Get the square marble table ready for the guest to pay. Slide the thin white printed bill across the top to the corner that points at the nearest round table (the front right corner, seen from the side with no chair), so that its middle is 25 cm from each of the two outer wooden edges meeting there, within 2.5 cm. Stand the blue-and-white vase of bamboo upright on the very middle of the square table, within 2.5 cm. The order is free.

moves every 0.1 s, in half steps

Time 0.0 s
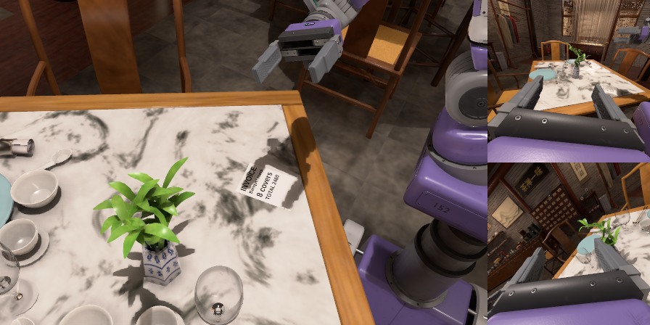C550 R521590370452507413423543546094e592526404 L615612287401507515516512598094e699540294

hold
R502514502504498500500
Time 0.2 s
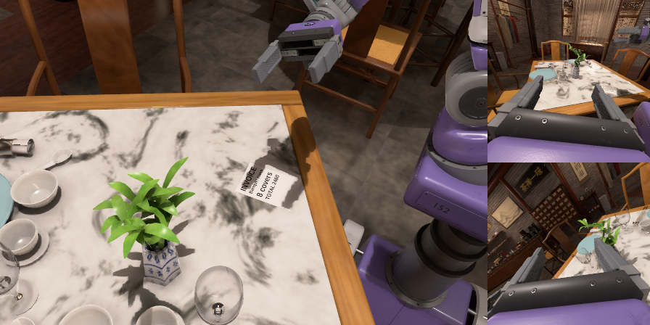C550 R521590370452507413422543546094e592526404 L615612287401507515516512598094e699540294

R506534504510496498488
R510560510518496497500
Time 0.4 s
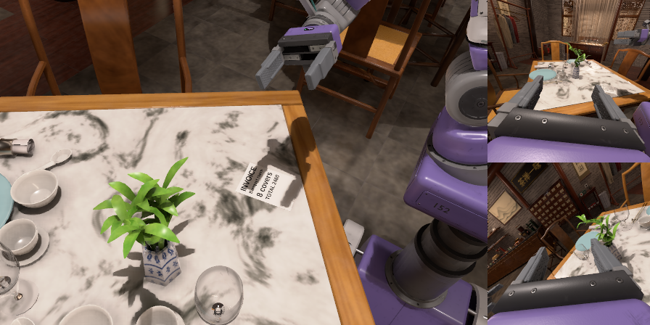C550 R522595370454512412422541547082e591527404 L615612287401507515516512598094e699540294

R512582512526494495480
R513596515530492493500
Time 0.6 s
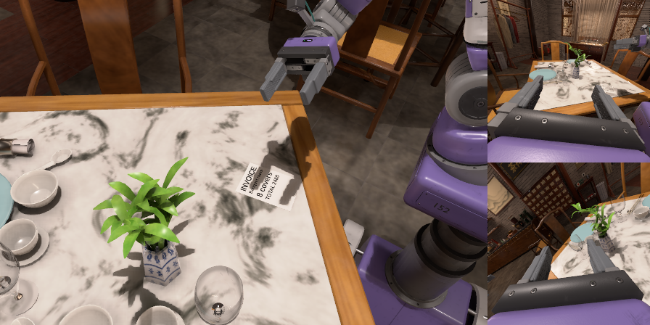C550 R524604372456522413422538549062e588528406 L615612287401507515516512598094e699540294

R515602519532492493475
R515606519534490493500
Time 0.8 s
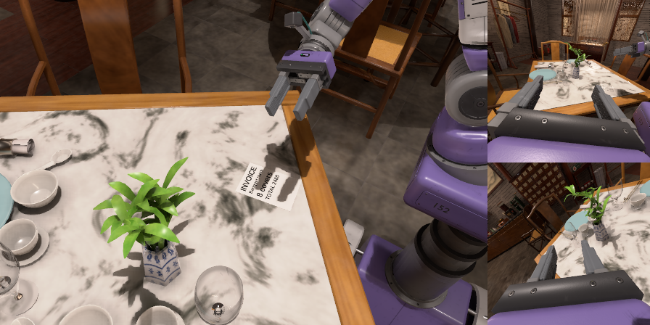C550 R525616374459534415421534551043e584530407 L615612287401507515516512598094e699540294

R517606519534490493475
R515606519534492493500
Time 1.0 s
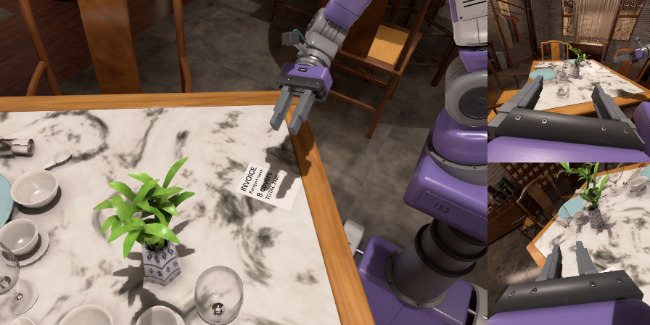C550 R527627376464545418420529552023e579533409 L615612287401507515516512598094e699540294

R515606519536492493478
R515604519536490493500
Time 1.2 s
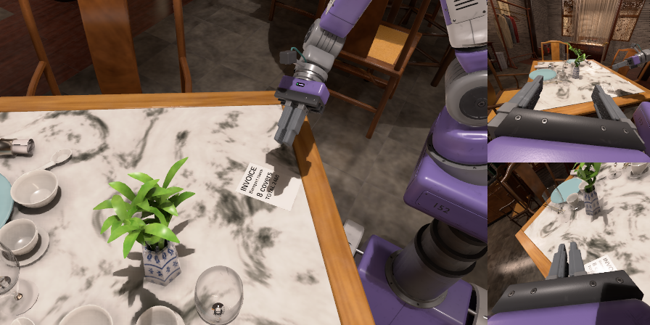C550 R529639378467556424419524553005e575536410 L615612287401507515516512598094e699540294

R513604519534490493491
R511606514534492495500
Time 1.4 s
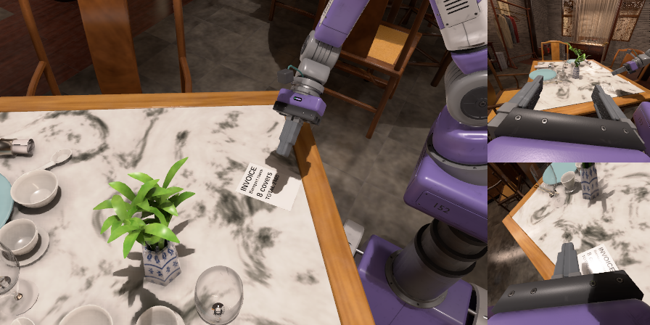C550 R530650380472566431417519552000e570539411 L615612287401507515516512598094e699540294

R508604510534492495500e454540506
R506594504530492493500e456540504
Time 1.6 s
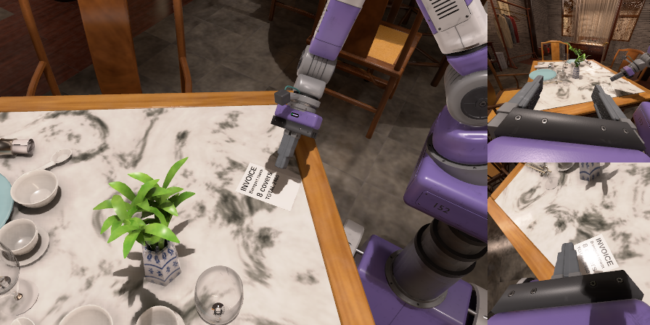C550 R531662381475575438416514552000e564544411 L615612287401507515516512598094e699540294

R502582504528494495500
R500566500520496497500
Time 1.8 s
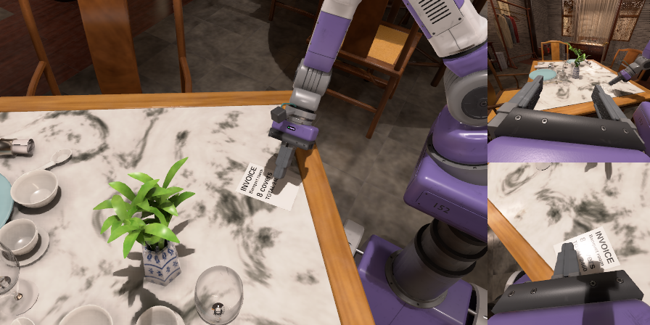C550 R531670381478581445415511551000e560548411 L615612287401507515516512598094e699540294

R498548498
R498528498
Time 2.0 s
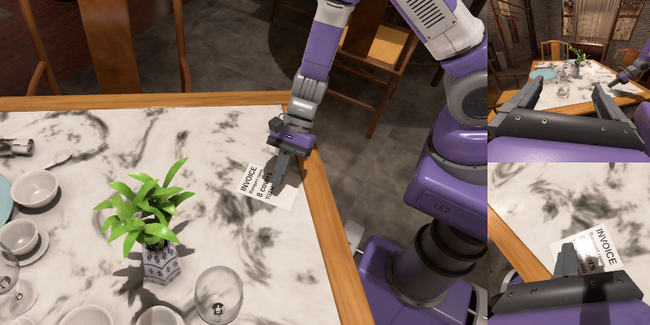C550 R531675380478582446415511551000e556552411 L615612287401507515516512598094e699540294

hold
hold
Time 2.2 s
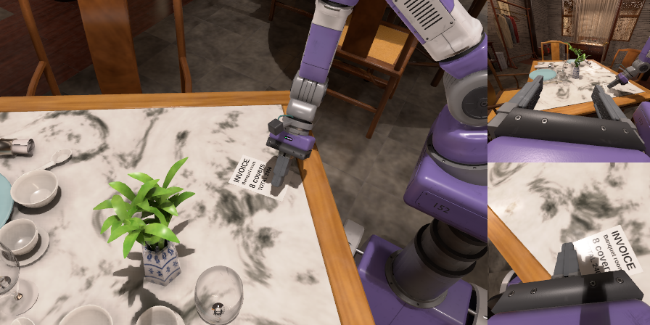C550 R531675380478582447415510551000e555553411 L615612287401507515516512598094e699540294

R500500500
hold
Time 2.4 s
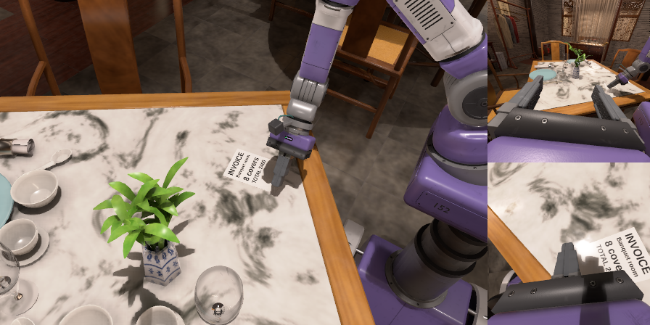C550 R531675380478582447415510551000e555553411 L615612287401507515516512598094e699540294

R498500502
R489500514
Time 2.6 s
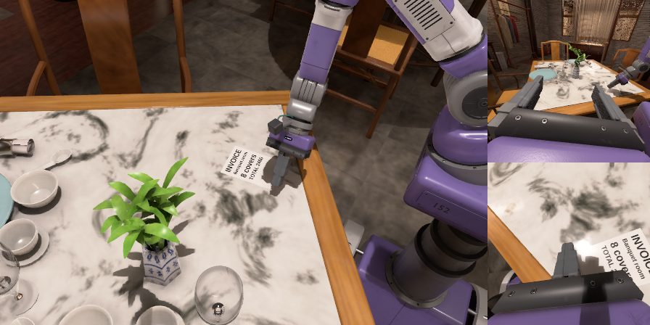C550 R530675381478582447415510551000e555553411 L615612287401507515516512598094e699540294

R481502523500502500500
R479508525
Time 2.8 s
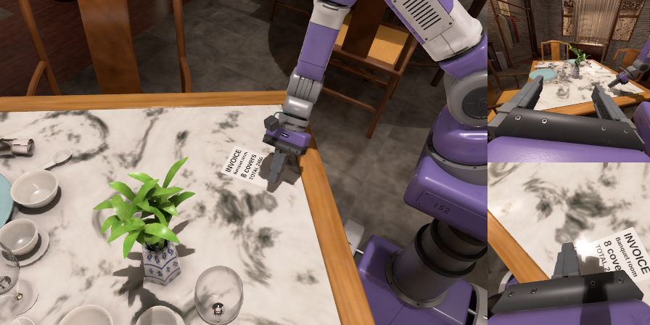C550 R528676384478582447415510552000e555554412 L615612287401507515516512598094e699540294

R483512519498502500500
R492510510
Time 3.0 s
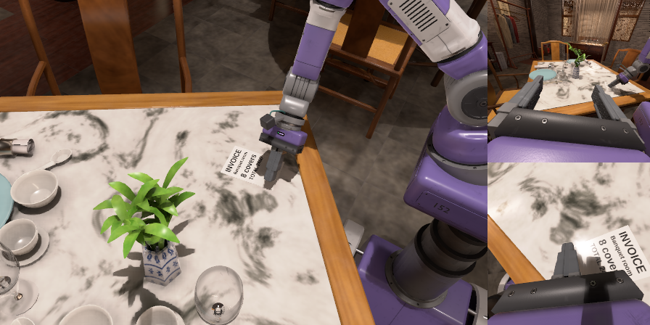C550 R526677386477581446415511552000e554556413 L615612287401507515516512598094e699540294

hold
hold
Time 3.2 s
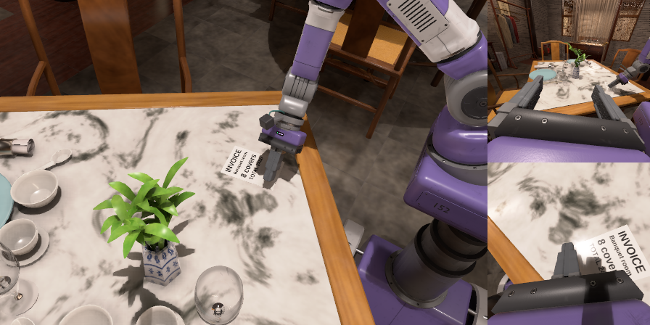C550 R526677386477581446415511552000e554556413 L615612287401507515516512598094e699540294

R498498502
R492496512500502500500
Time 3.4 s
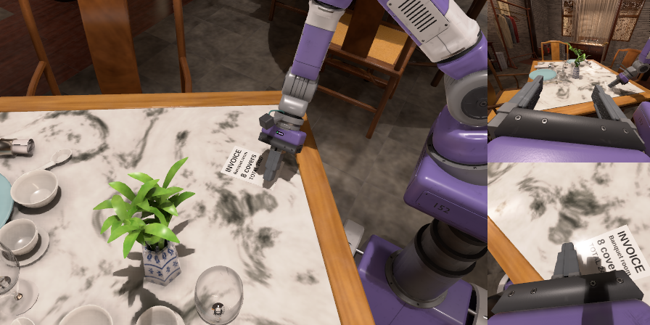C550 R526677386477581446415511552000e554556413 L615612287401507515516512598094e699540294

R485496523
R479498531500504502500
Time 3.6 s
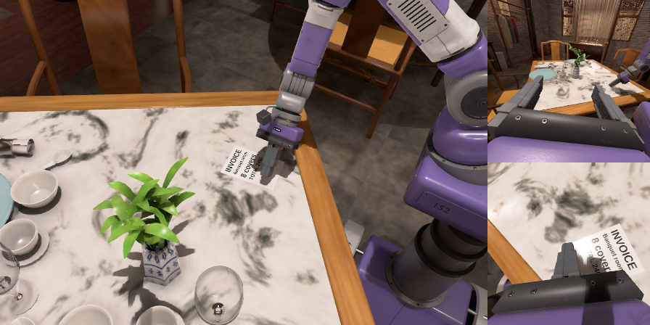C550 R524677389477581447416511553000e554556413 L615612287401507515516512598094e699540294

R475502533500504502500
R479504529500504500500
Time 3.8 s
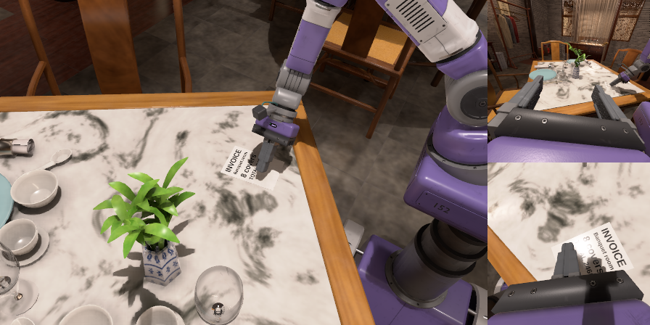C550 R521677393475581447417510554000e554557414 L615612287401507515516512598094e699540294

R485506523
R493504514
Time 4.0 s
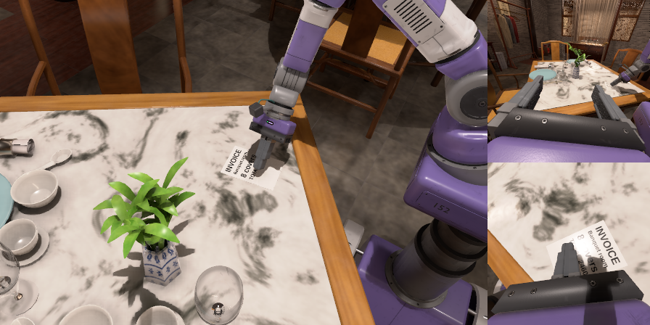C550 R520678395475581447417511555000e553558415 L615612287401507515516512598094e699540294

hold
hold
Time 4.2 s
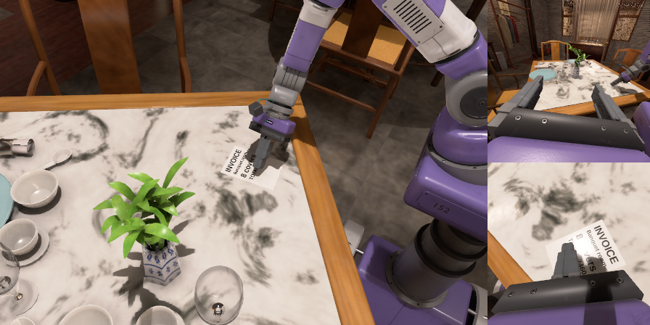C550 R520678395475581447417510555000e553558415 L615612287401507515516512598094e699540294

hold
hold
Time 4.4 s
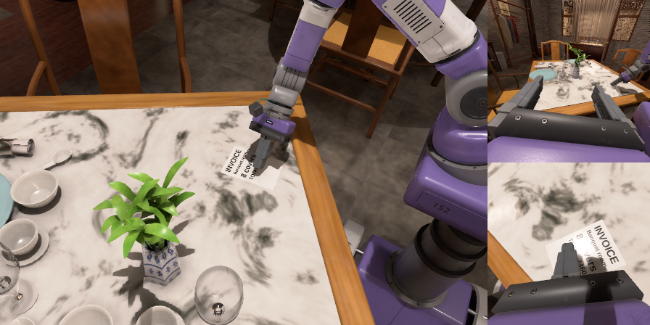C550 R520678395475581447417510555000e553558415 L615612287401507515516512598094e699540294

hold
R498506500
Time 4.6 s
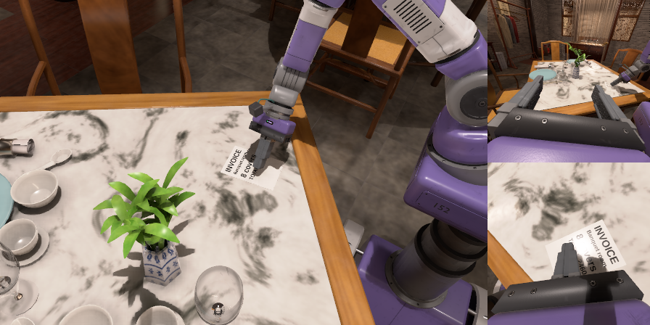C550 R520678395475581447417510555000e553558415 L615612287401507515516512598094e699540294

R498510500
R500512500
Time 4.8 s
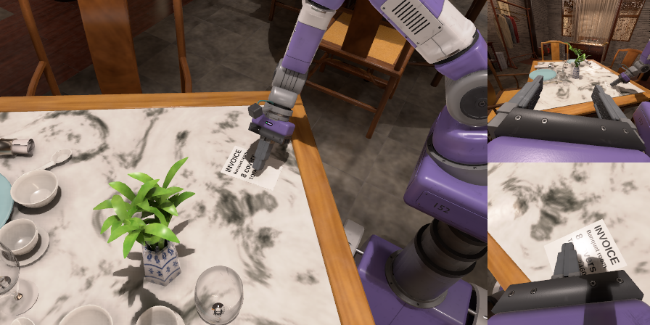C550 R520679395475581447417511555000e553559415 L615612287401507515516512598094e699540294

R500512500
R500512500
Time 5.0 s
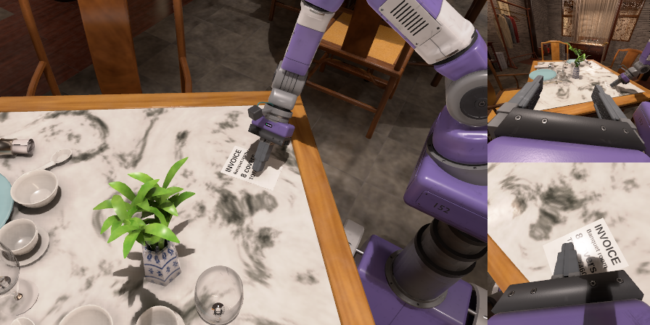C550 R520680395475581447417510555000e552560416 L615612287401507515516512598094e699540294

R500510500
R500510500
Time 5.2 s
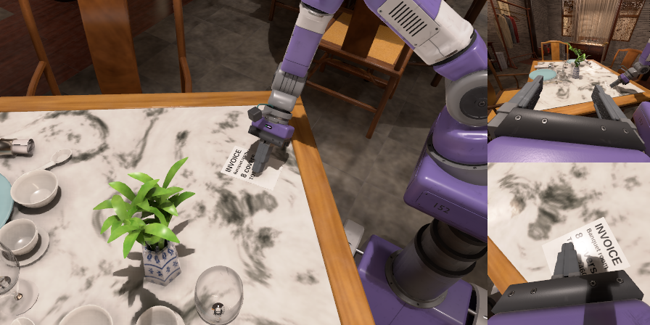C550 R520681395475581447417511555000e551561416 L615612287401507515516512598094e699540294

R500512500
R500512500
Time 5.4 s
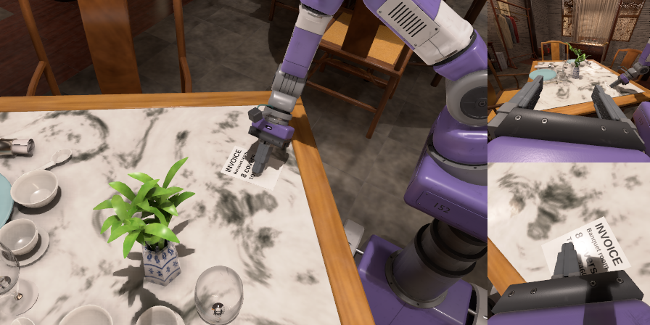C550 R520682395475581447417510555000e551562416 L616612287401507515516512598094e699540294

R500500500
hold
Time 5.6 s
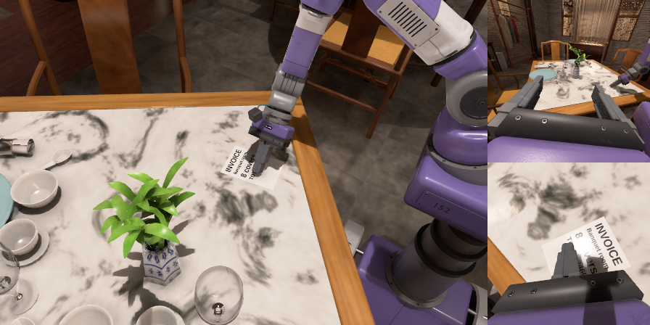C550 R520682395475581447417510555000e551562416 L615612287401507515516512598094e699540294

hold
hold
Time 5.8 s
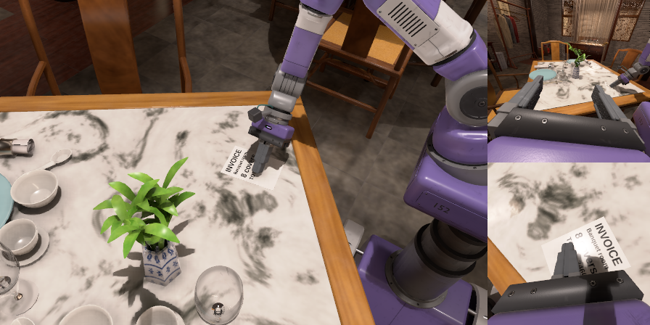C550 R520682395475581447417510555000e551562416 L615612287401507515516512598094e699540294

hold
hold
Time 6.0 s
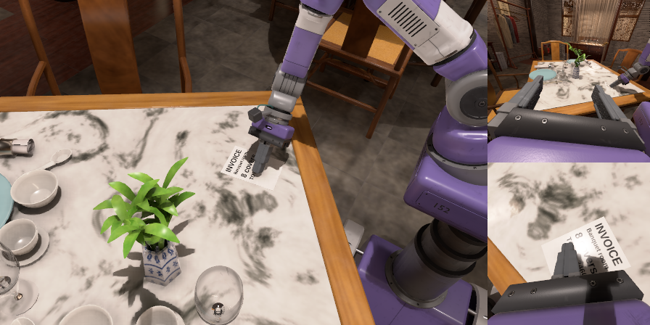C550 R520682395475581447417510555000e551562416 L615612287401507515516512598094e699540294

R498502502
R494504504
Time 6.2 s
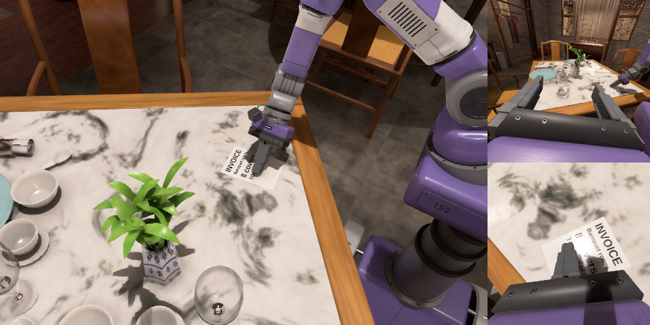C550 R520682395475581447417511555000e551562416 L615612287401507515516512598094e699540294

R484504511
R473504519
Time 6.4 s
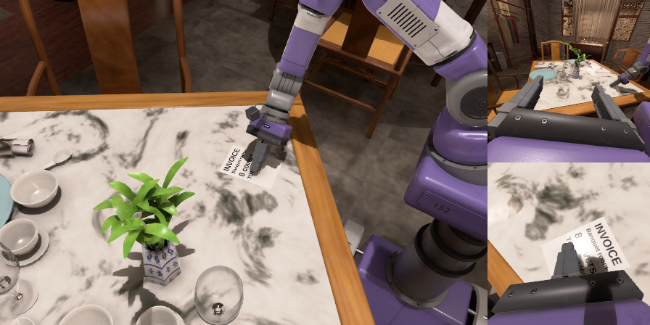C550 R518682396475581447417510555000e551562416 L615612287401507515516512598094e699540294

R461504527
R453504530
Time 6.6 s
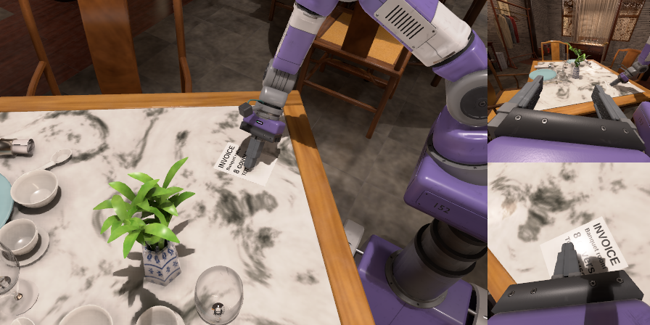C550 R513682399475581447417511555000e550564416 L615612287401507515516512598094e699540294

R447504534
R445504536
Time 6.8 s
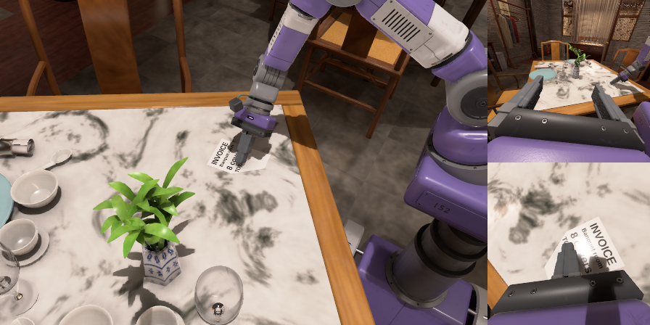C550 R508682403475581447417511555000e549566416 L615612287401507515516512598094e699540294

R449504534
R455504530
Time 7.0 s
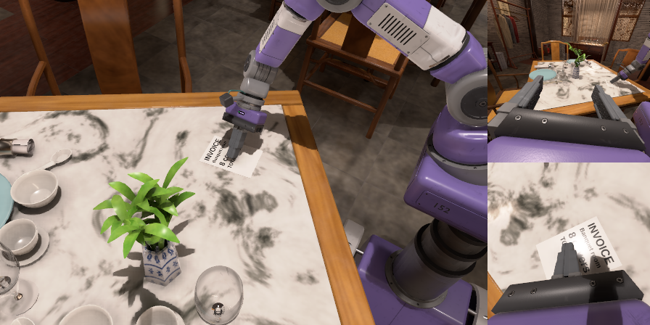C550 R503682407475581447417511555000e547569416 L615612287401507515516512598094e699540294

R463504523502502502500
R473504517
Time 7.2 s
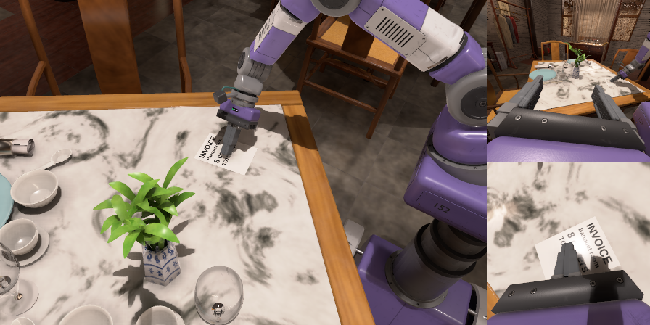C550 R499682409475581447417510555000e547571416 L615612287401507515516512598094e699540294

R486504509
R494504504
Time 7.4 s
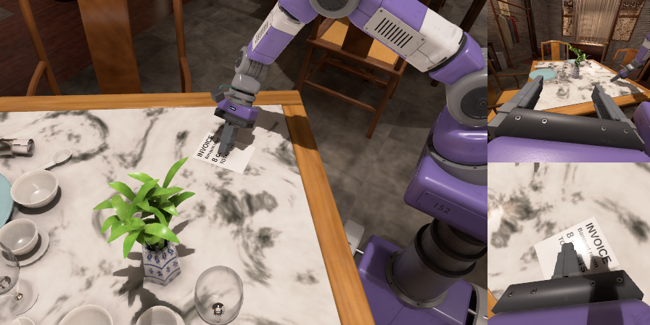C550 R498682410474581447417510555000e546572417 L615612287401507515516512598094e699540294

hold
hold
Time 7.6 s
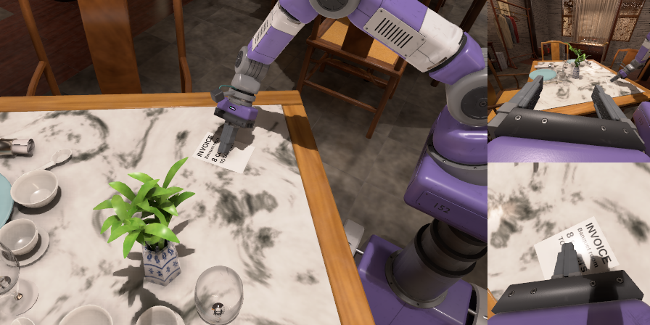C550 R498682410474581447417510556000e546572417 L615612287401507515516512598094e699540294

R498482498500500502500
R496462492496502504523
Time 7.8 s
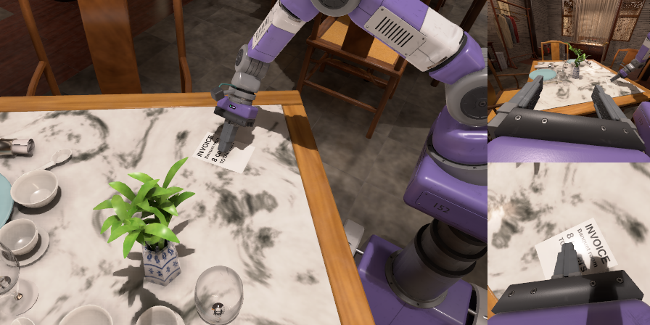C550 R497679410473581447417509556000e547571416 L615612287401507515516512598094e699540294

R493448468490504510500
R490448444485504515540
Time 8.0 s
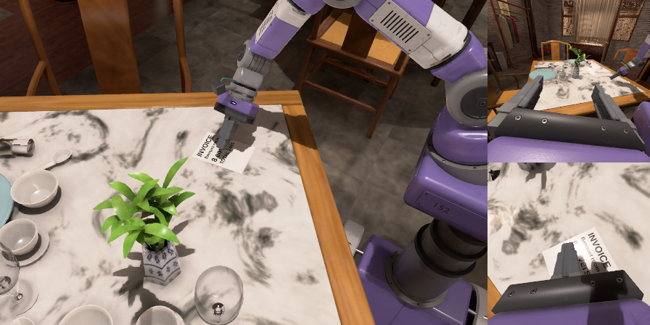C550 R497674405469577444418508557006e549567416 L615612287401507515516512598094e699540294

R485464421481506519540
R481486407479508521540
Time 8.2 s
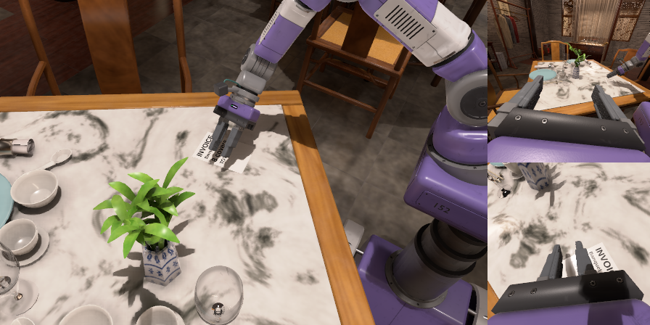C550 R495670396462570440419506558035e550564416 L615612287401507515516512598094e699540294

R482496399479508521540
R484496399479506521540
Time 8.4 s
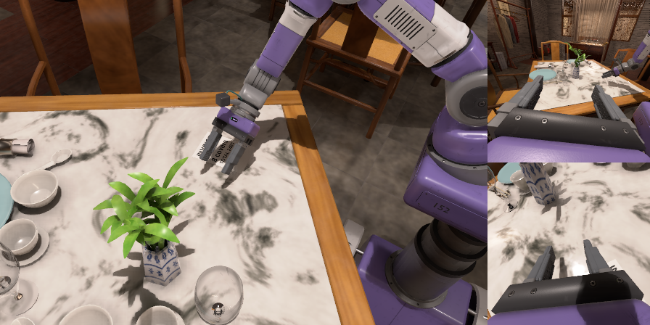C550 R493670385455562436420504560064e549565416 L615612287401507515516512598094e699540294

R484496399479506521538
R482496399479508521500
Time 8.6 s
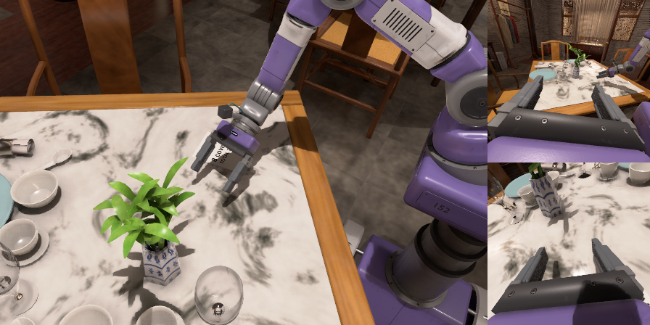C550 R491670374449553432421503562092e548568415 L615612287401507515516512598094e699540294

R482496401479508523500
R484496403479508521500
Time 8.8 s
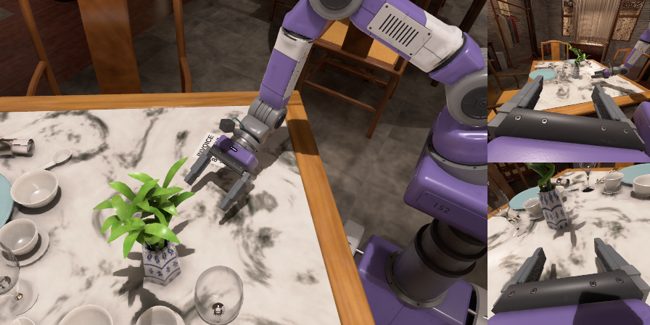C550 R489669363443543430423501564094e545572413 L615612287401507515516512598094e699540294

R485496411481508519500
R487496423483506517500
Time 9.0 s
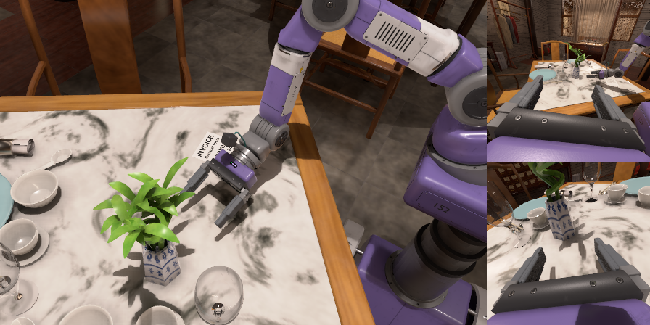C550 R487669354438534429425500566094e542576410 L615612287401507515516512598094e699540294

R490496442487504514500
R494498458492504510500
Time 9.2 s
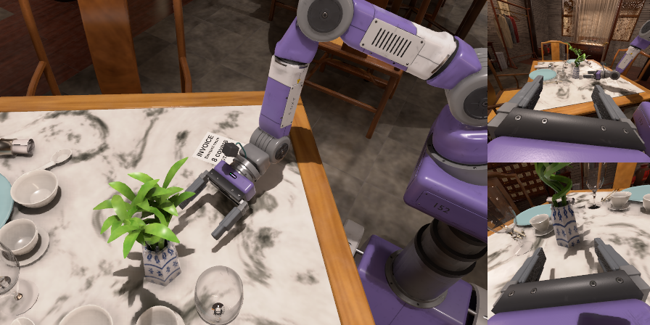C550 R486669348436528429426500567094e540580408 L615612287401507515516512598094e699540294

R497498476
R498500494498500502500
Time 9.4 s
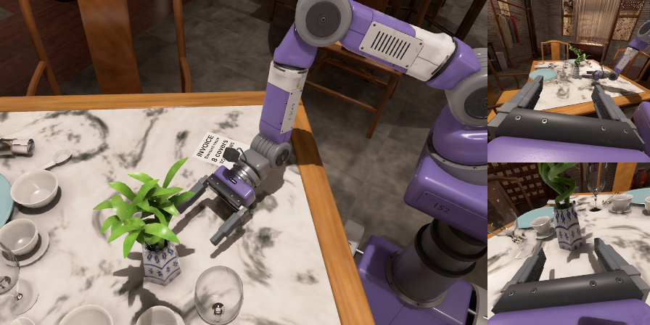C550 R486669346435527429426499567094e540582407 L615612287401507515516512598094e699540294

hold
hold
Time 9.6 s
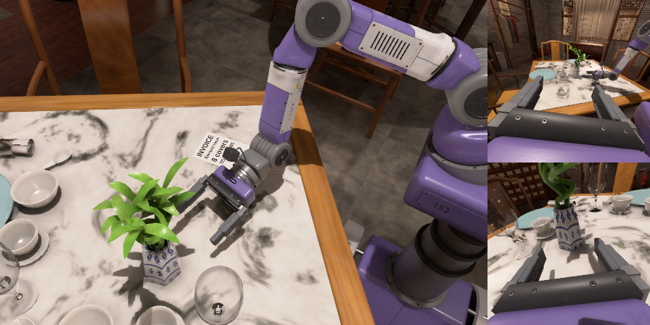C550 R486668346435526429426499567094e540582407 L615612287401507515516512598094e699540294

R489504486
R473508469
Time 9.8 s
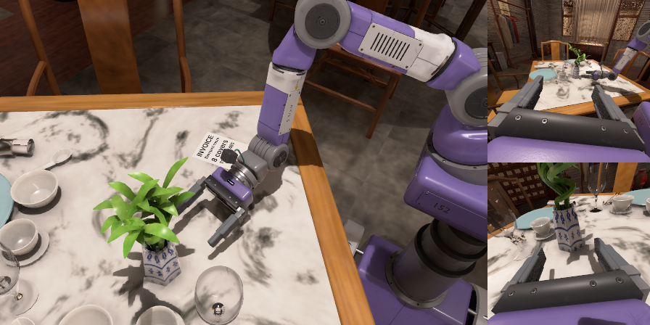C550 R484669344435526429426499567094e539583406 L615612287401507515516512598094e699540294

R460510454498500500500
R452510448
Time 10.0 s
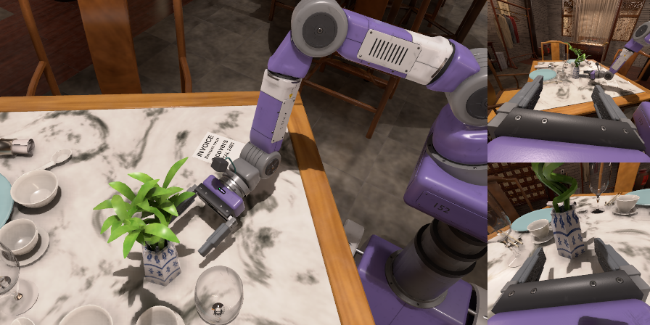C550 R479670339435525428426500567094e538585403 L615612287401507515516512598094e699540294

R452510446
R454508450
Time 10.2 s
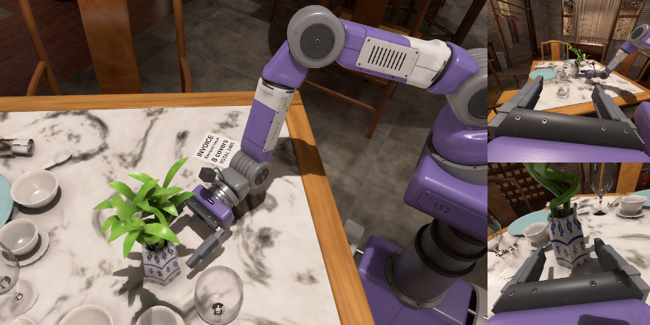C550 R474671333435525428426500567094e537589399 L615612287401507515516512598094e699540294

R462506457
R469504463
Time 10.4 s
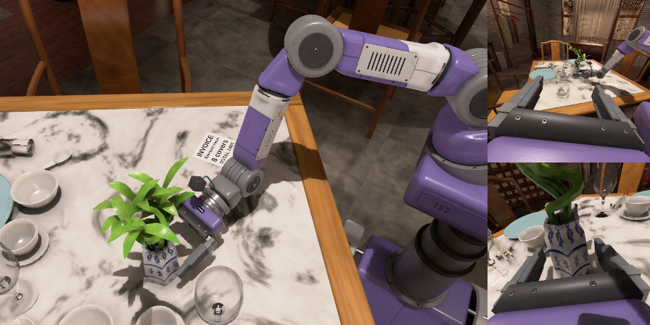C550 R470672328435526428426500567094e536591396 L615612287401507515516512598094e699540294

R475504473
R483502481
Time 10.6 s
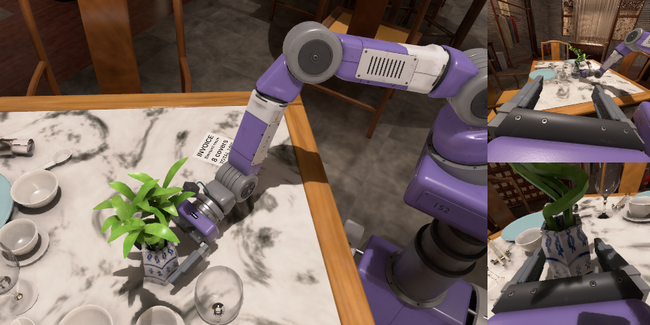C550 R468672326435526428426500567094e536593394 L615612287401507515516512598094e699540294

R490500492
hold
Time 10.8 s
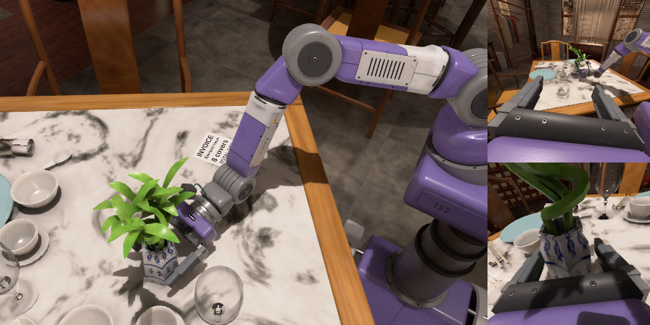C550 R467672325435526428426500567094e535594393 L615612287401507515516512598094e699540294

hold
R500500500500500500460
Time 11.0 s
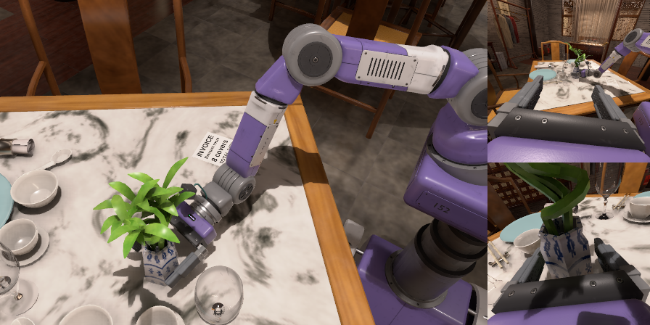C550 R467672325435526428426500567094e535594393 L615612287401507515516512598094e699540294

R500500500500500500460
R500500500500500500460
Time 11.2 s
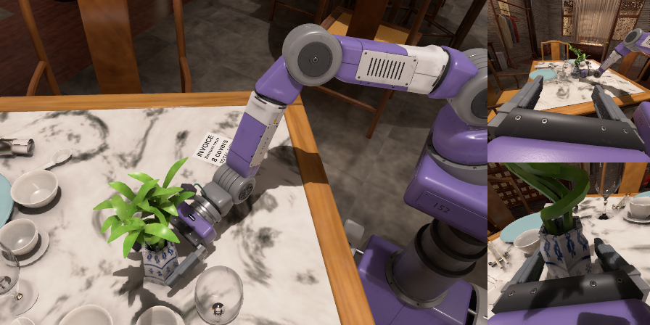C550 R467672325435526428426500567091e535594393 L615612287401507515516512598094e699540294

hold
R500500500500500500467
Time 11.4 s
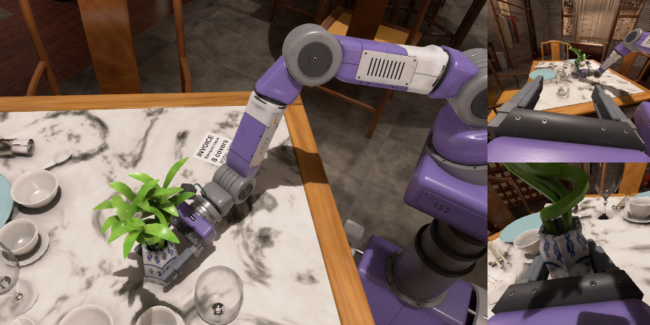C550 R467672325435526428426500567069e535594393 L615612287401507515516512598094e699540294

hold
hold
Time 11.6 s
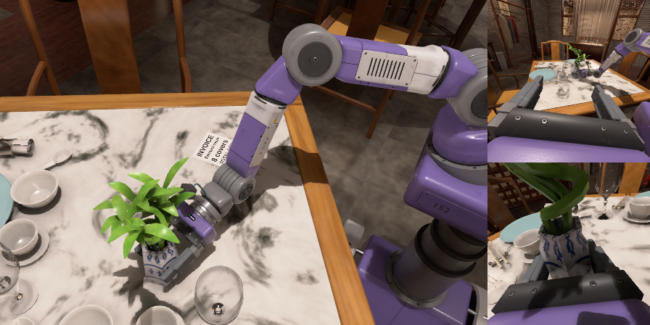C550 R467672325435526428426500567069e535594393 L615612287401507515516512598094e699540294

hold
hold
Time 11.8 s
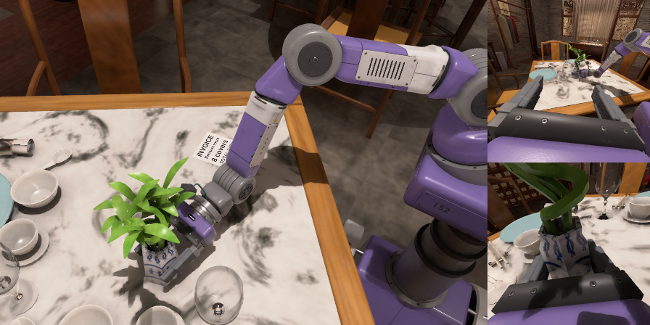C550 R467672325435526428426500567068e535594393 L615612287401507515516512598094e699540294

hold
R496488502
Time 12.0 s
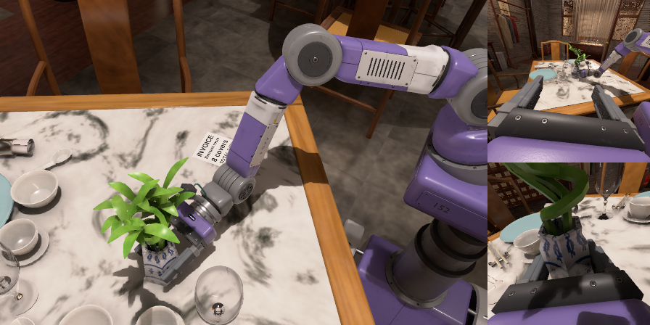C550 R467672325435526428426500567068e535594393 L615612287401507515516512598094e699540294

R486476507
R467468517500506500500
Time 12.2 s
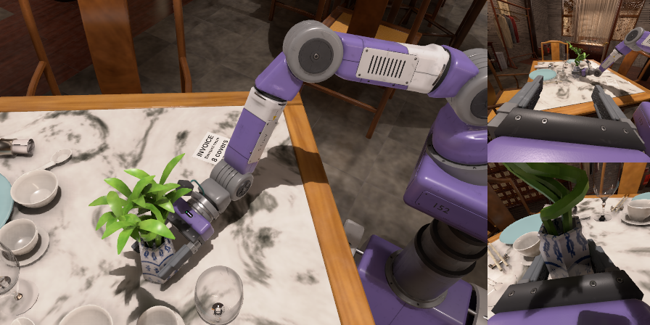C550 R465670326435526429426500568068e536592393 L615612287401507515516512598094e699540294

R451470526500512500500
R437484536500516500500
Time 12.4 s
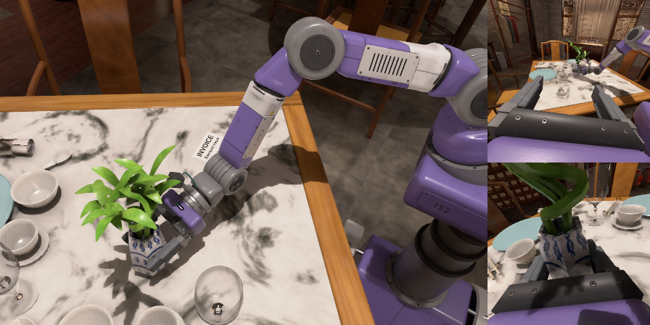C550 R459667329431526432430500571068e536591394 L615612287401507515516512598094e699540294

R428496541500518502500
R432502540500518502500
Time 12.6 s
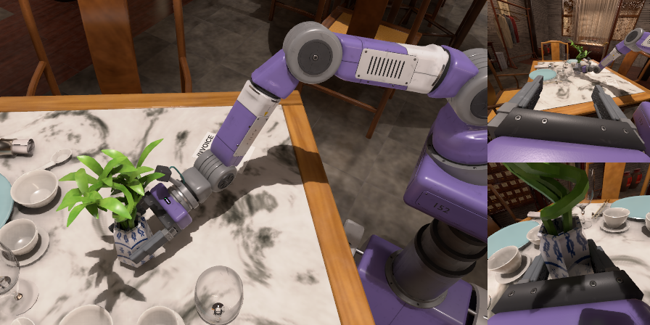C550 R451667334427526437435500576068e536593394 L615612287401507515516512598094e699540294

R441502534500516500500
R455504526500512500500
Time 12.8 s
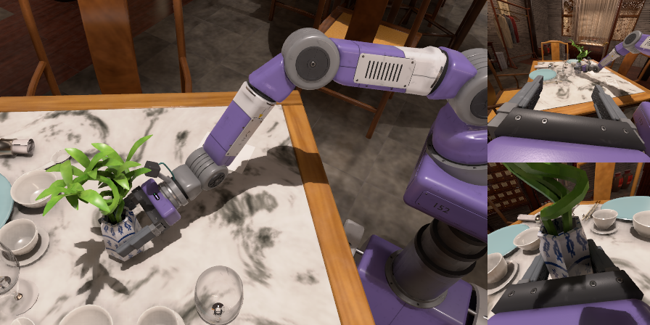C550 R445668337424527441439500579068e535596393 L615612287401507515516512598094e699540294

R469504519500508502500
R486502509
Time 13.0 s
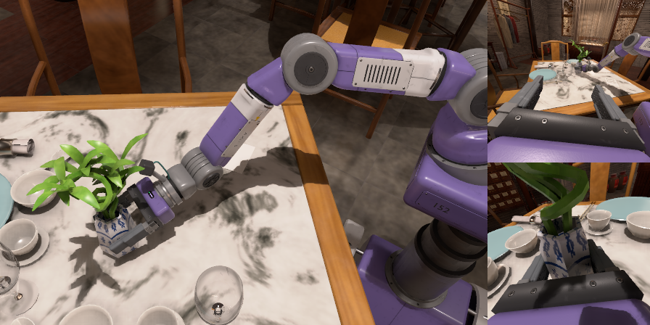C550 R442669339422526443441500581068e535599393 L615612287401507515516512598094e699540294

R496498504500502500500
hold
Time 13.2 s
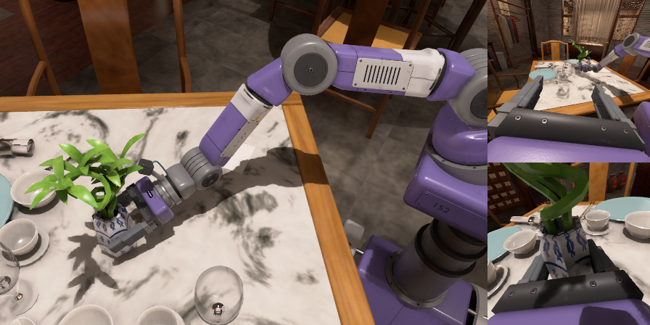C550 R442669339422526443441500581068e535599393 L615612287401507515516512598094e699540294

hold
hold
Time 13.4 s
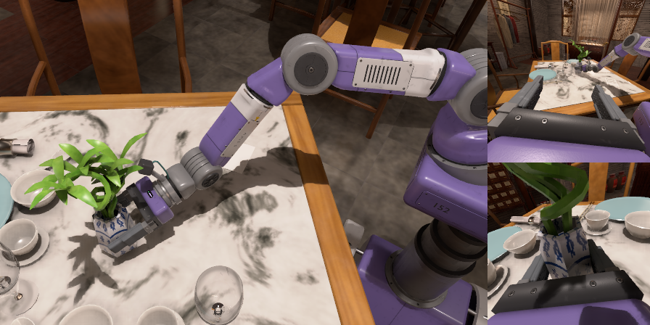C550 R442669339422527443441500581068e535599393 L615612287401507515516512598094e699540294

R500502500
R500506500
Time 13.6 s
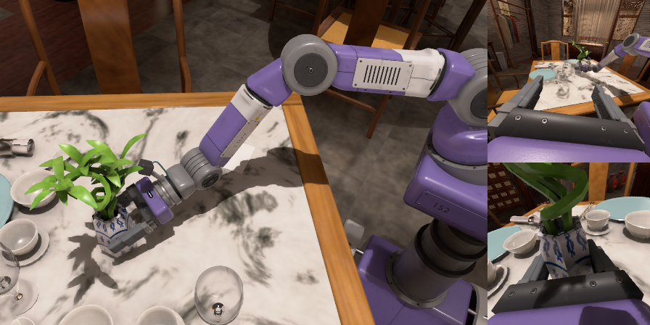C550 R442669339422526443441500581068e535599393 L615612287401507515516512598094e699540294

R500510500
R500510500
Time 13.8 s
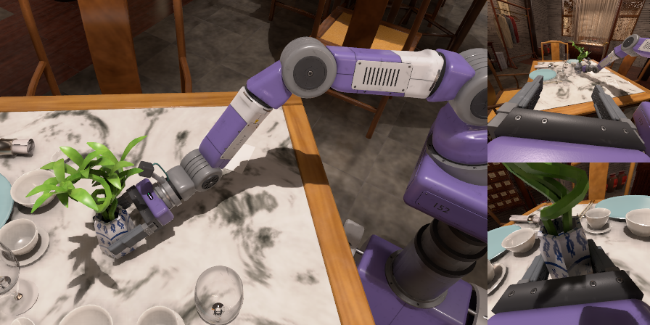C550 R442671339422527443441500581068e535600393 L615612287401507515516512598094e699540294

R500508500
R500508500
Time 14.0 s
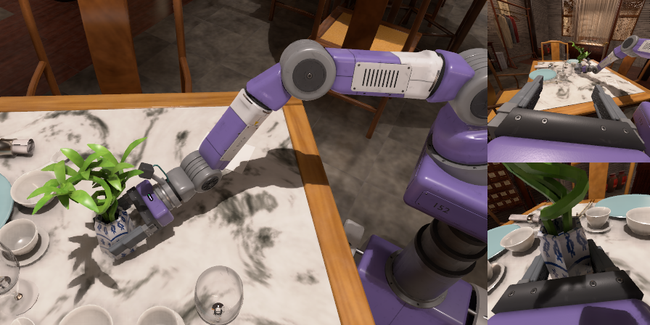C550 R442672339422526443441500581068e535601392 L615612287401507515516512598094e699540294

R502508500
hold
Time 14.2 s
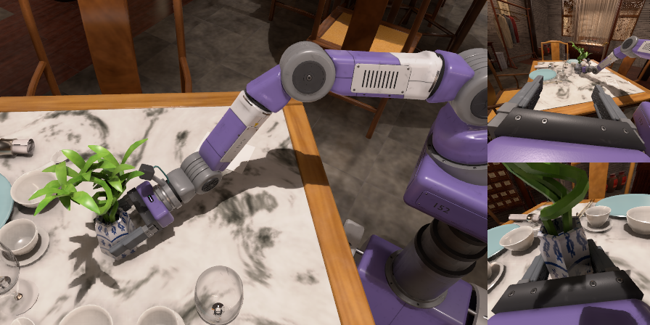C550 R442672339422526443441500581068e535602392 L615612287401507515516512598094e699540294

hold
R500504500500500498526
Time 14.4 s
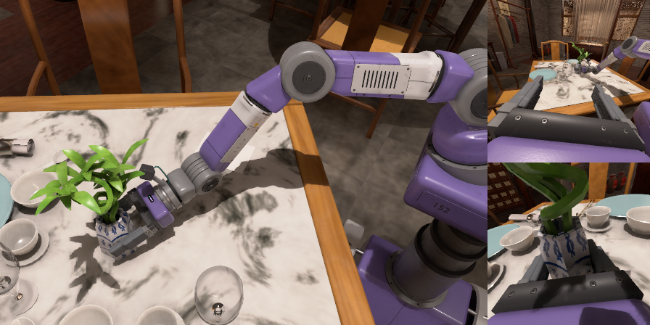C550 R442672339422526443441500581068e535603392 L615612287401507515516512598094e699540294

hold
hold
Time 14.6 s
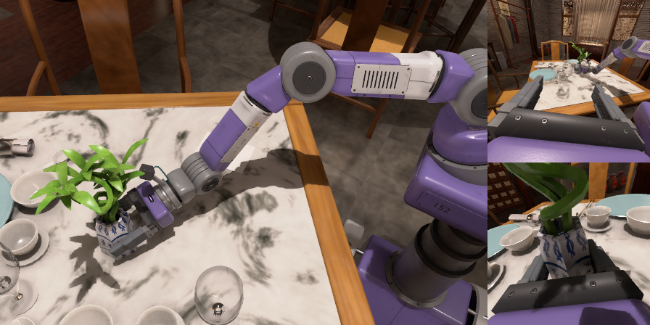C550 R442672339422526443441500581077e535603392 L615612287401507515516512598094e699540294

hold
R500500500500500500500
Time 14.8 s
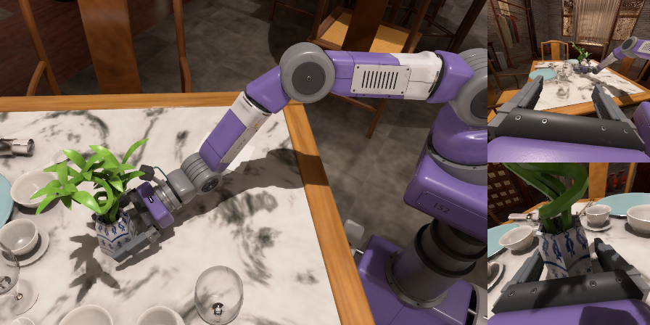C550 R442673339422526443441500581094e535603392 L615612287401507515516512598094e699540294

hold
R508498506
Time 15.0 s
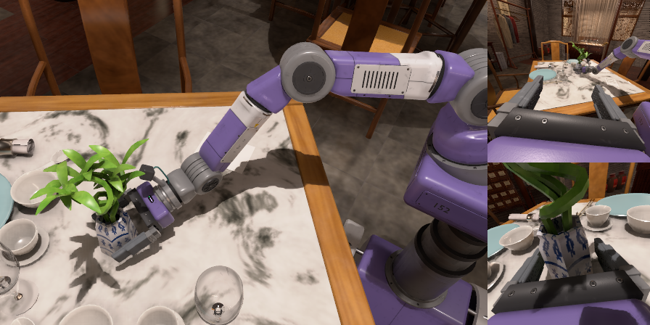C550 R442673339422526443441500581094e535603392 L615612287401507515516512598094e699540294

R523498519
R543496532
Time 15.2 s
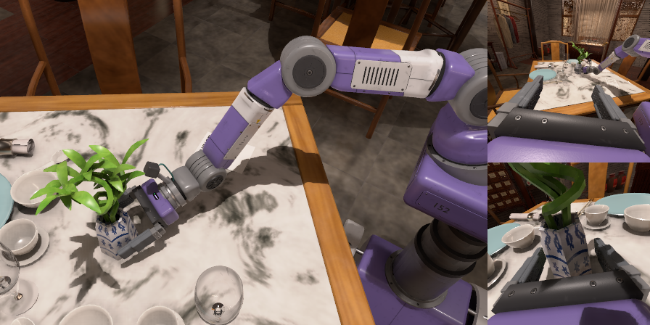C550 R445672341422526443441500581094e535601394 L615612287401507515516512598094e699540294

R562492544
R574484553502500496500
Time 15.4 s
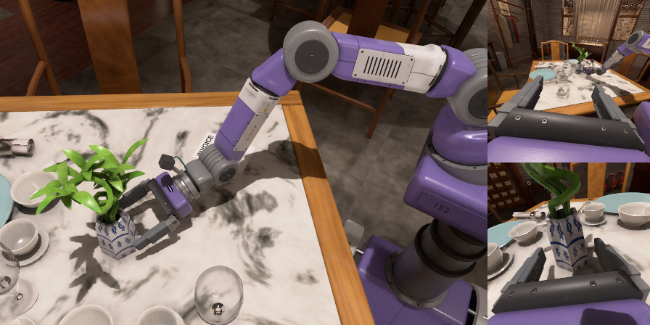C550 R453671347422527444442500581094e536595398 L615612287401507515516512598094e699540294

R580476559508500488500
R580468557515500483500
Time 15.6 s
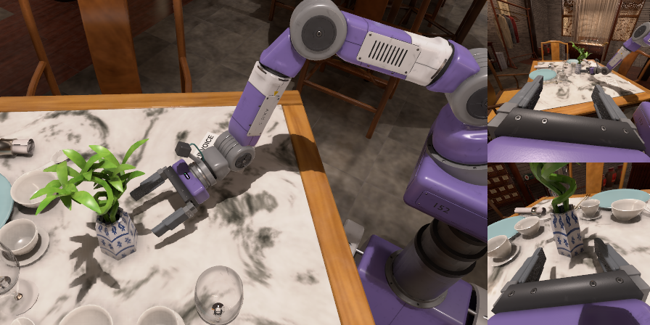C550 R461668353423533445442500581094e538586402 L615612287401507515516512598094e699540294

R576464555517500479500e537398531
R568466549515500479500
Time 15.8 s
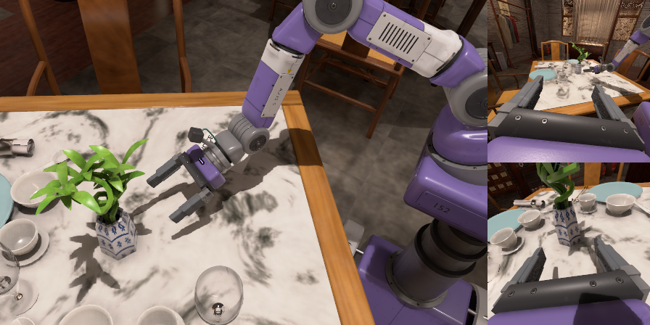C550 R469664359426542448442500582094e541575405 L615612287401507515516512598094e699540294

R555472538511500482500
R537480525509500486500
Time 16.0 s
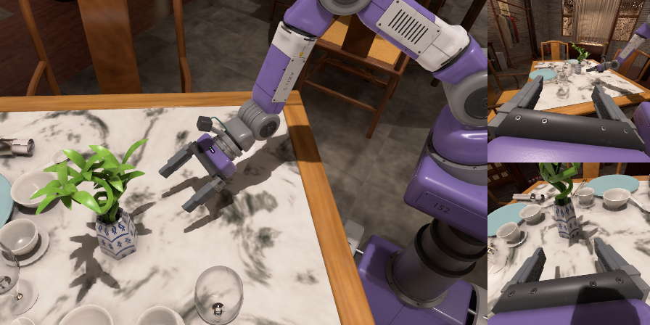C550 R475661363428548450442500582094e545567407 L615612287401507515516512598094e699540294

R518492513
hold
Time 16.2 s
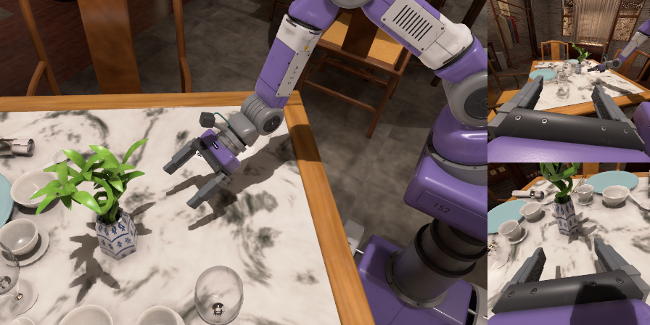C550 R476661364429550450442500582094e547564407 L615612287401507515516512598094e699540294

hold
hold
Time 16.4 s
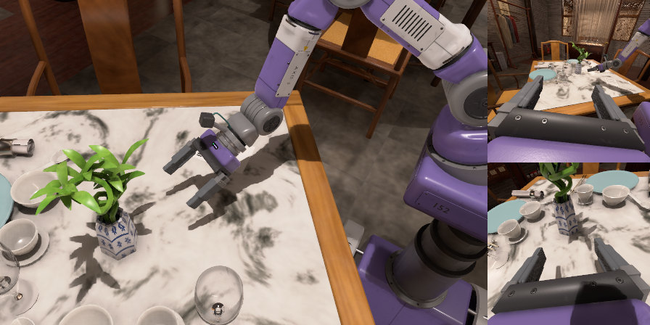C550 R476661364429550450442500582094e547564407 L615612287401507515516512598094e699540294

hold
hold
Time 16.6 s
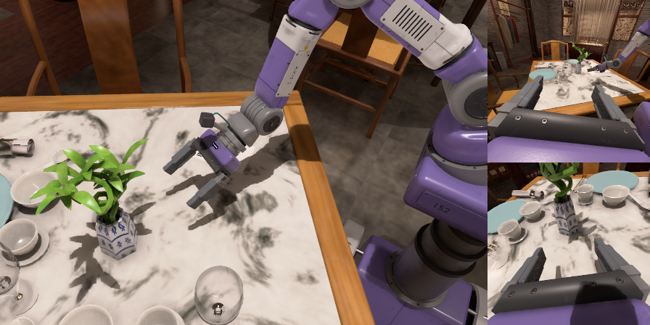C550 R476661364429550450442500582094e547564407 L615612287401507515516512598094e699540294

hold
hold
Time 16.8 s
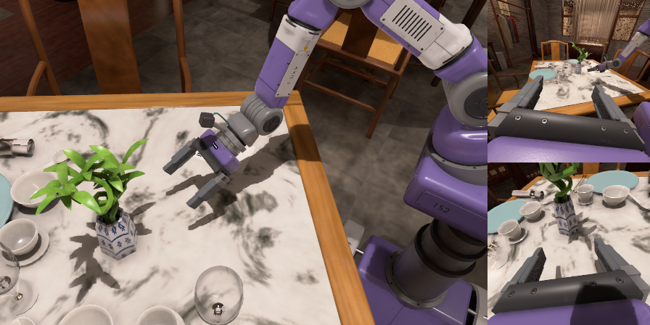C550 R476661364429550450442500582094e547564407 L615612287401507515516512598094e699540294

hold
hold
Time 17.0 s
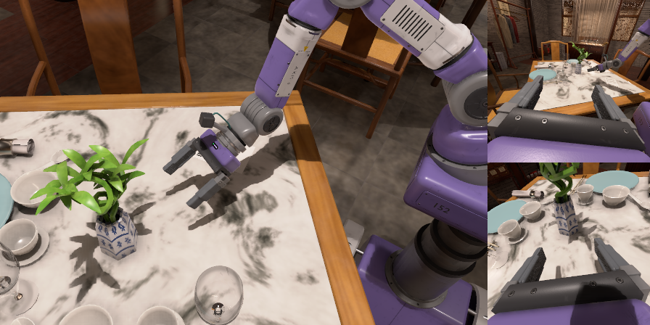C550 R476661364429550450442500582094e547564407 L615612287401507515516512598094e699540294

hold
hold
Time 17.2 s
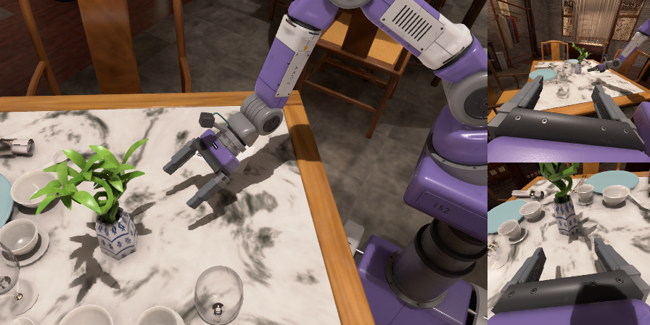C550 R476661364429550450442500582094e547564407 L615612287401507515516512598094e699540294

hold
hold
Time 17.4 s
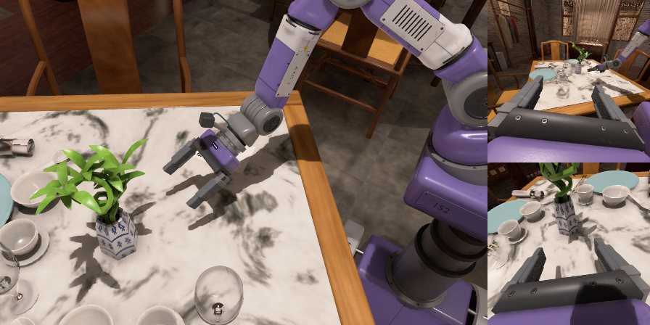C550 R476661364429550450442500582094e547564407 L615612287401507515516512598094e699540294

hold
hold
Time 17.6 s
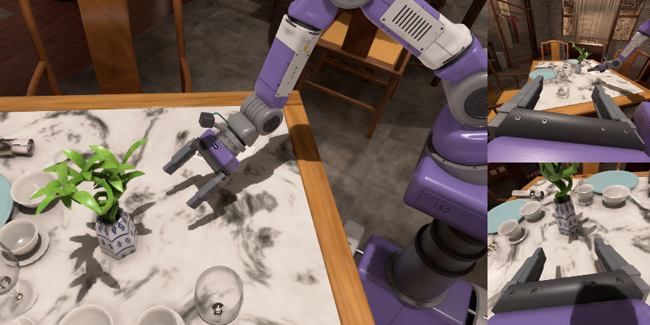C550 R476661364429550450442500582094e547564407 L615612287401507515516512598094e699540294

hold
hold
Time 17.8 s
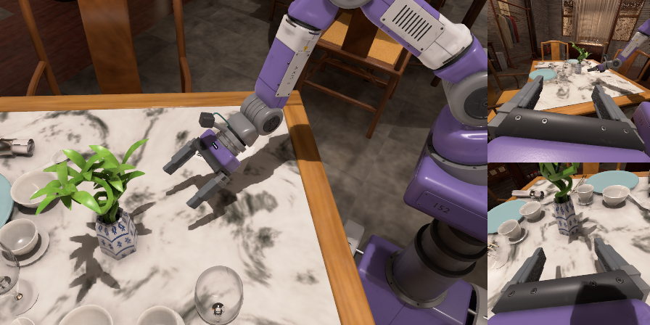C550 R476661364429550450442500582094e547564407 L615612287401507515516512598094e699540294

done
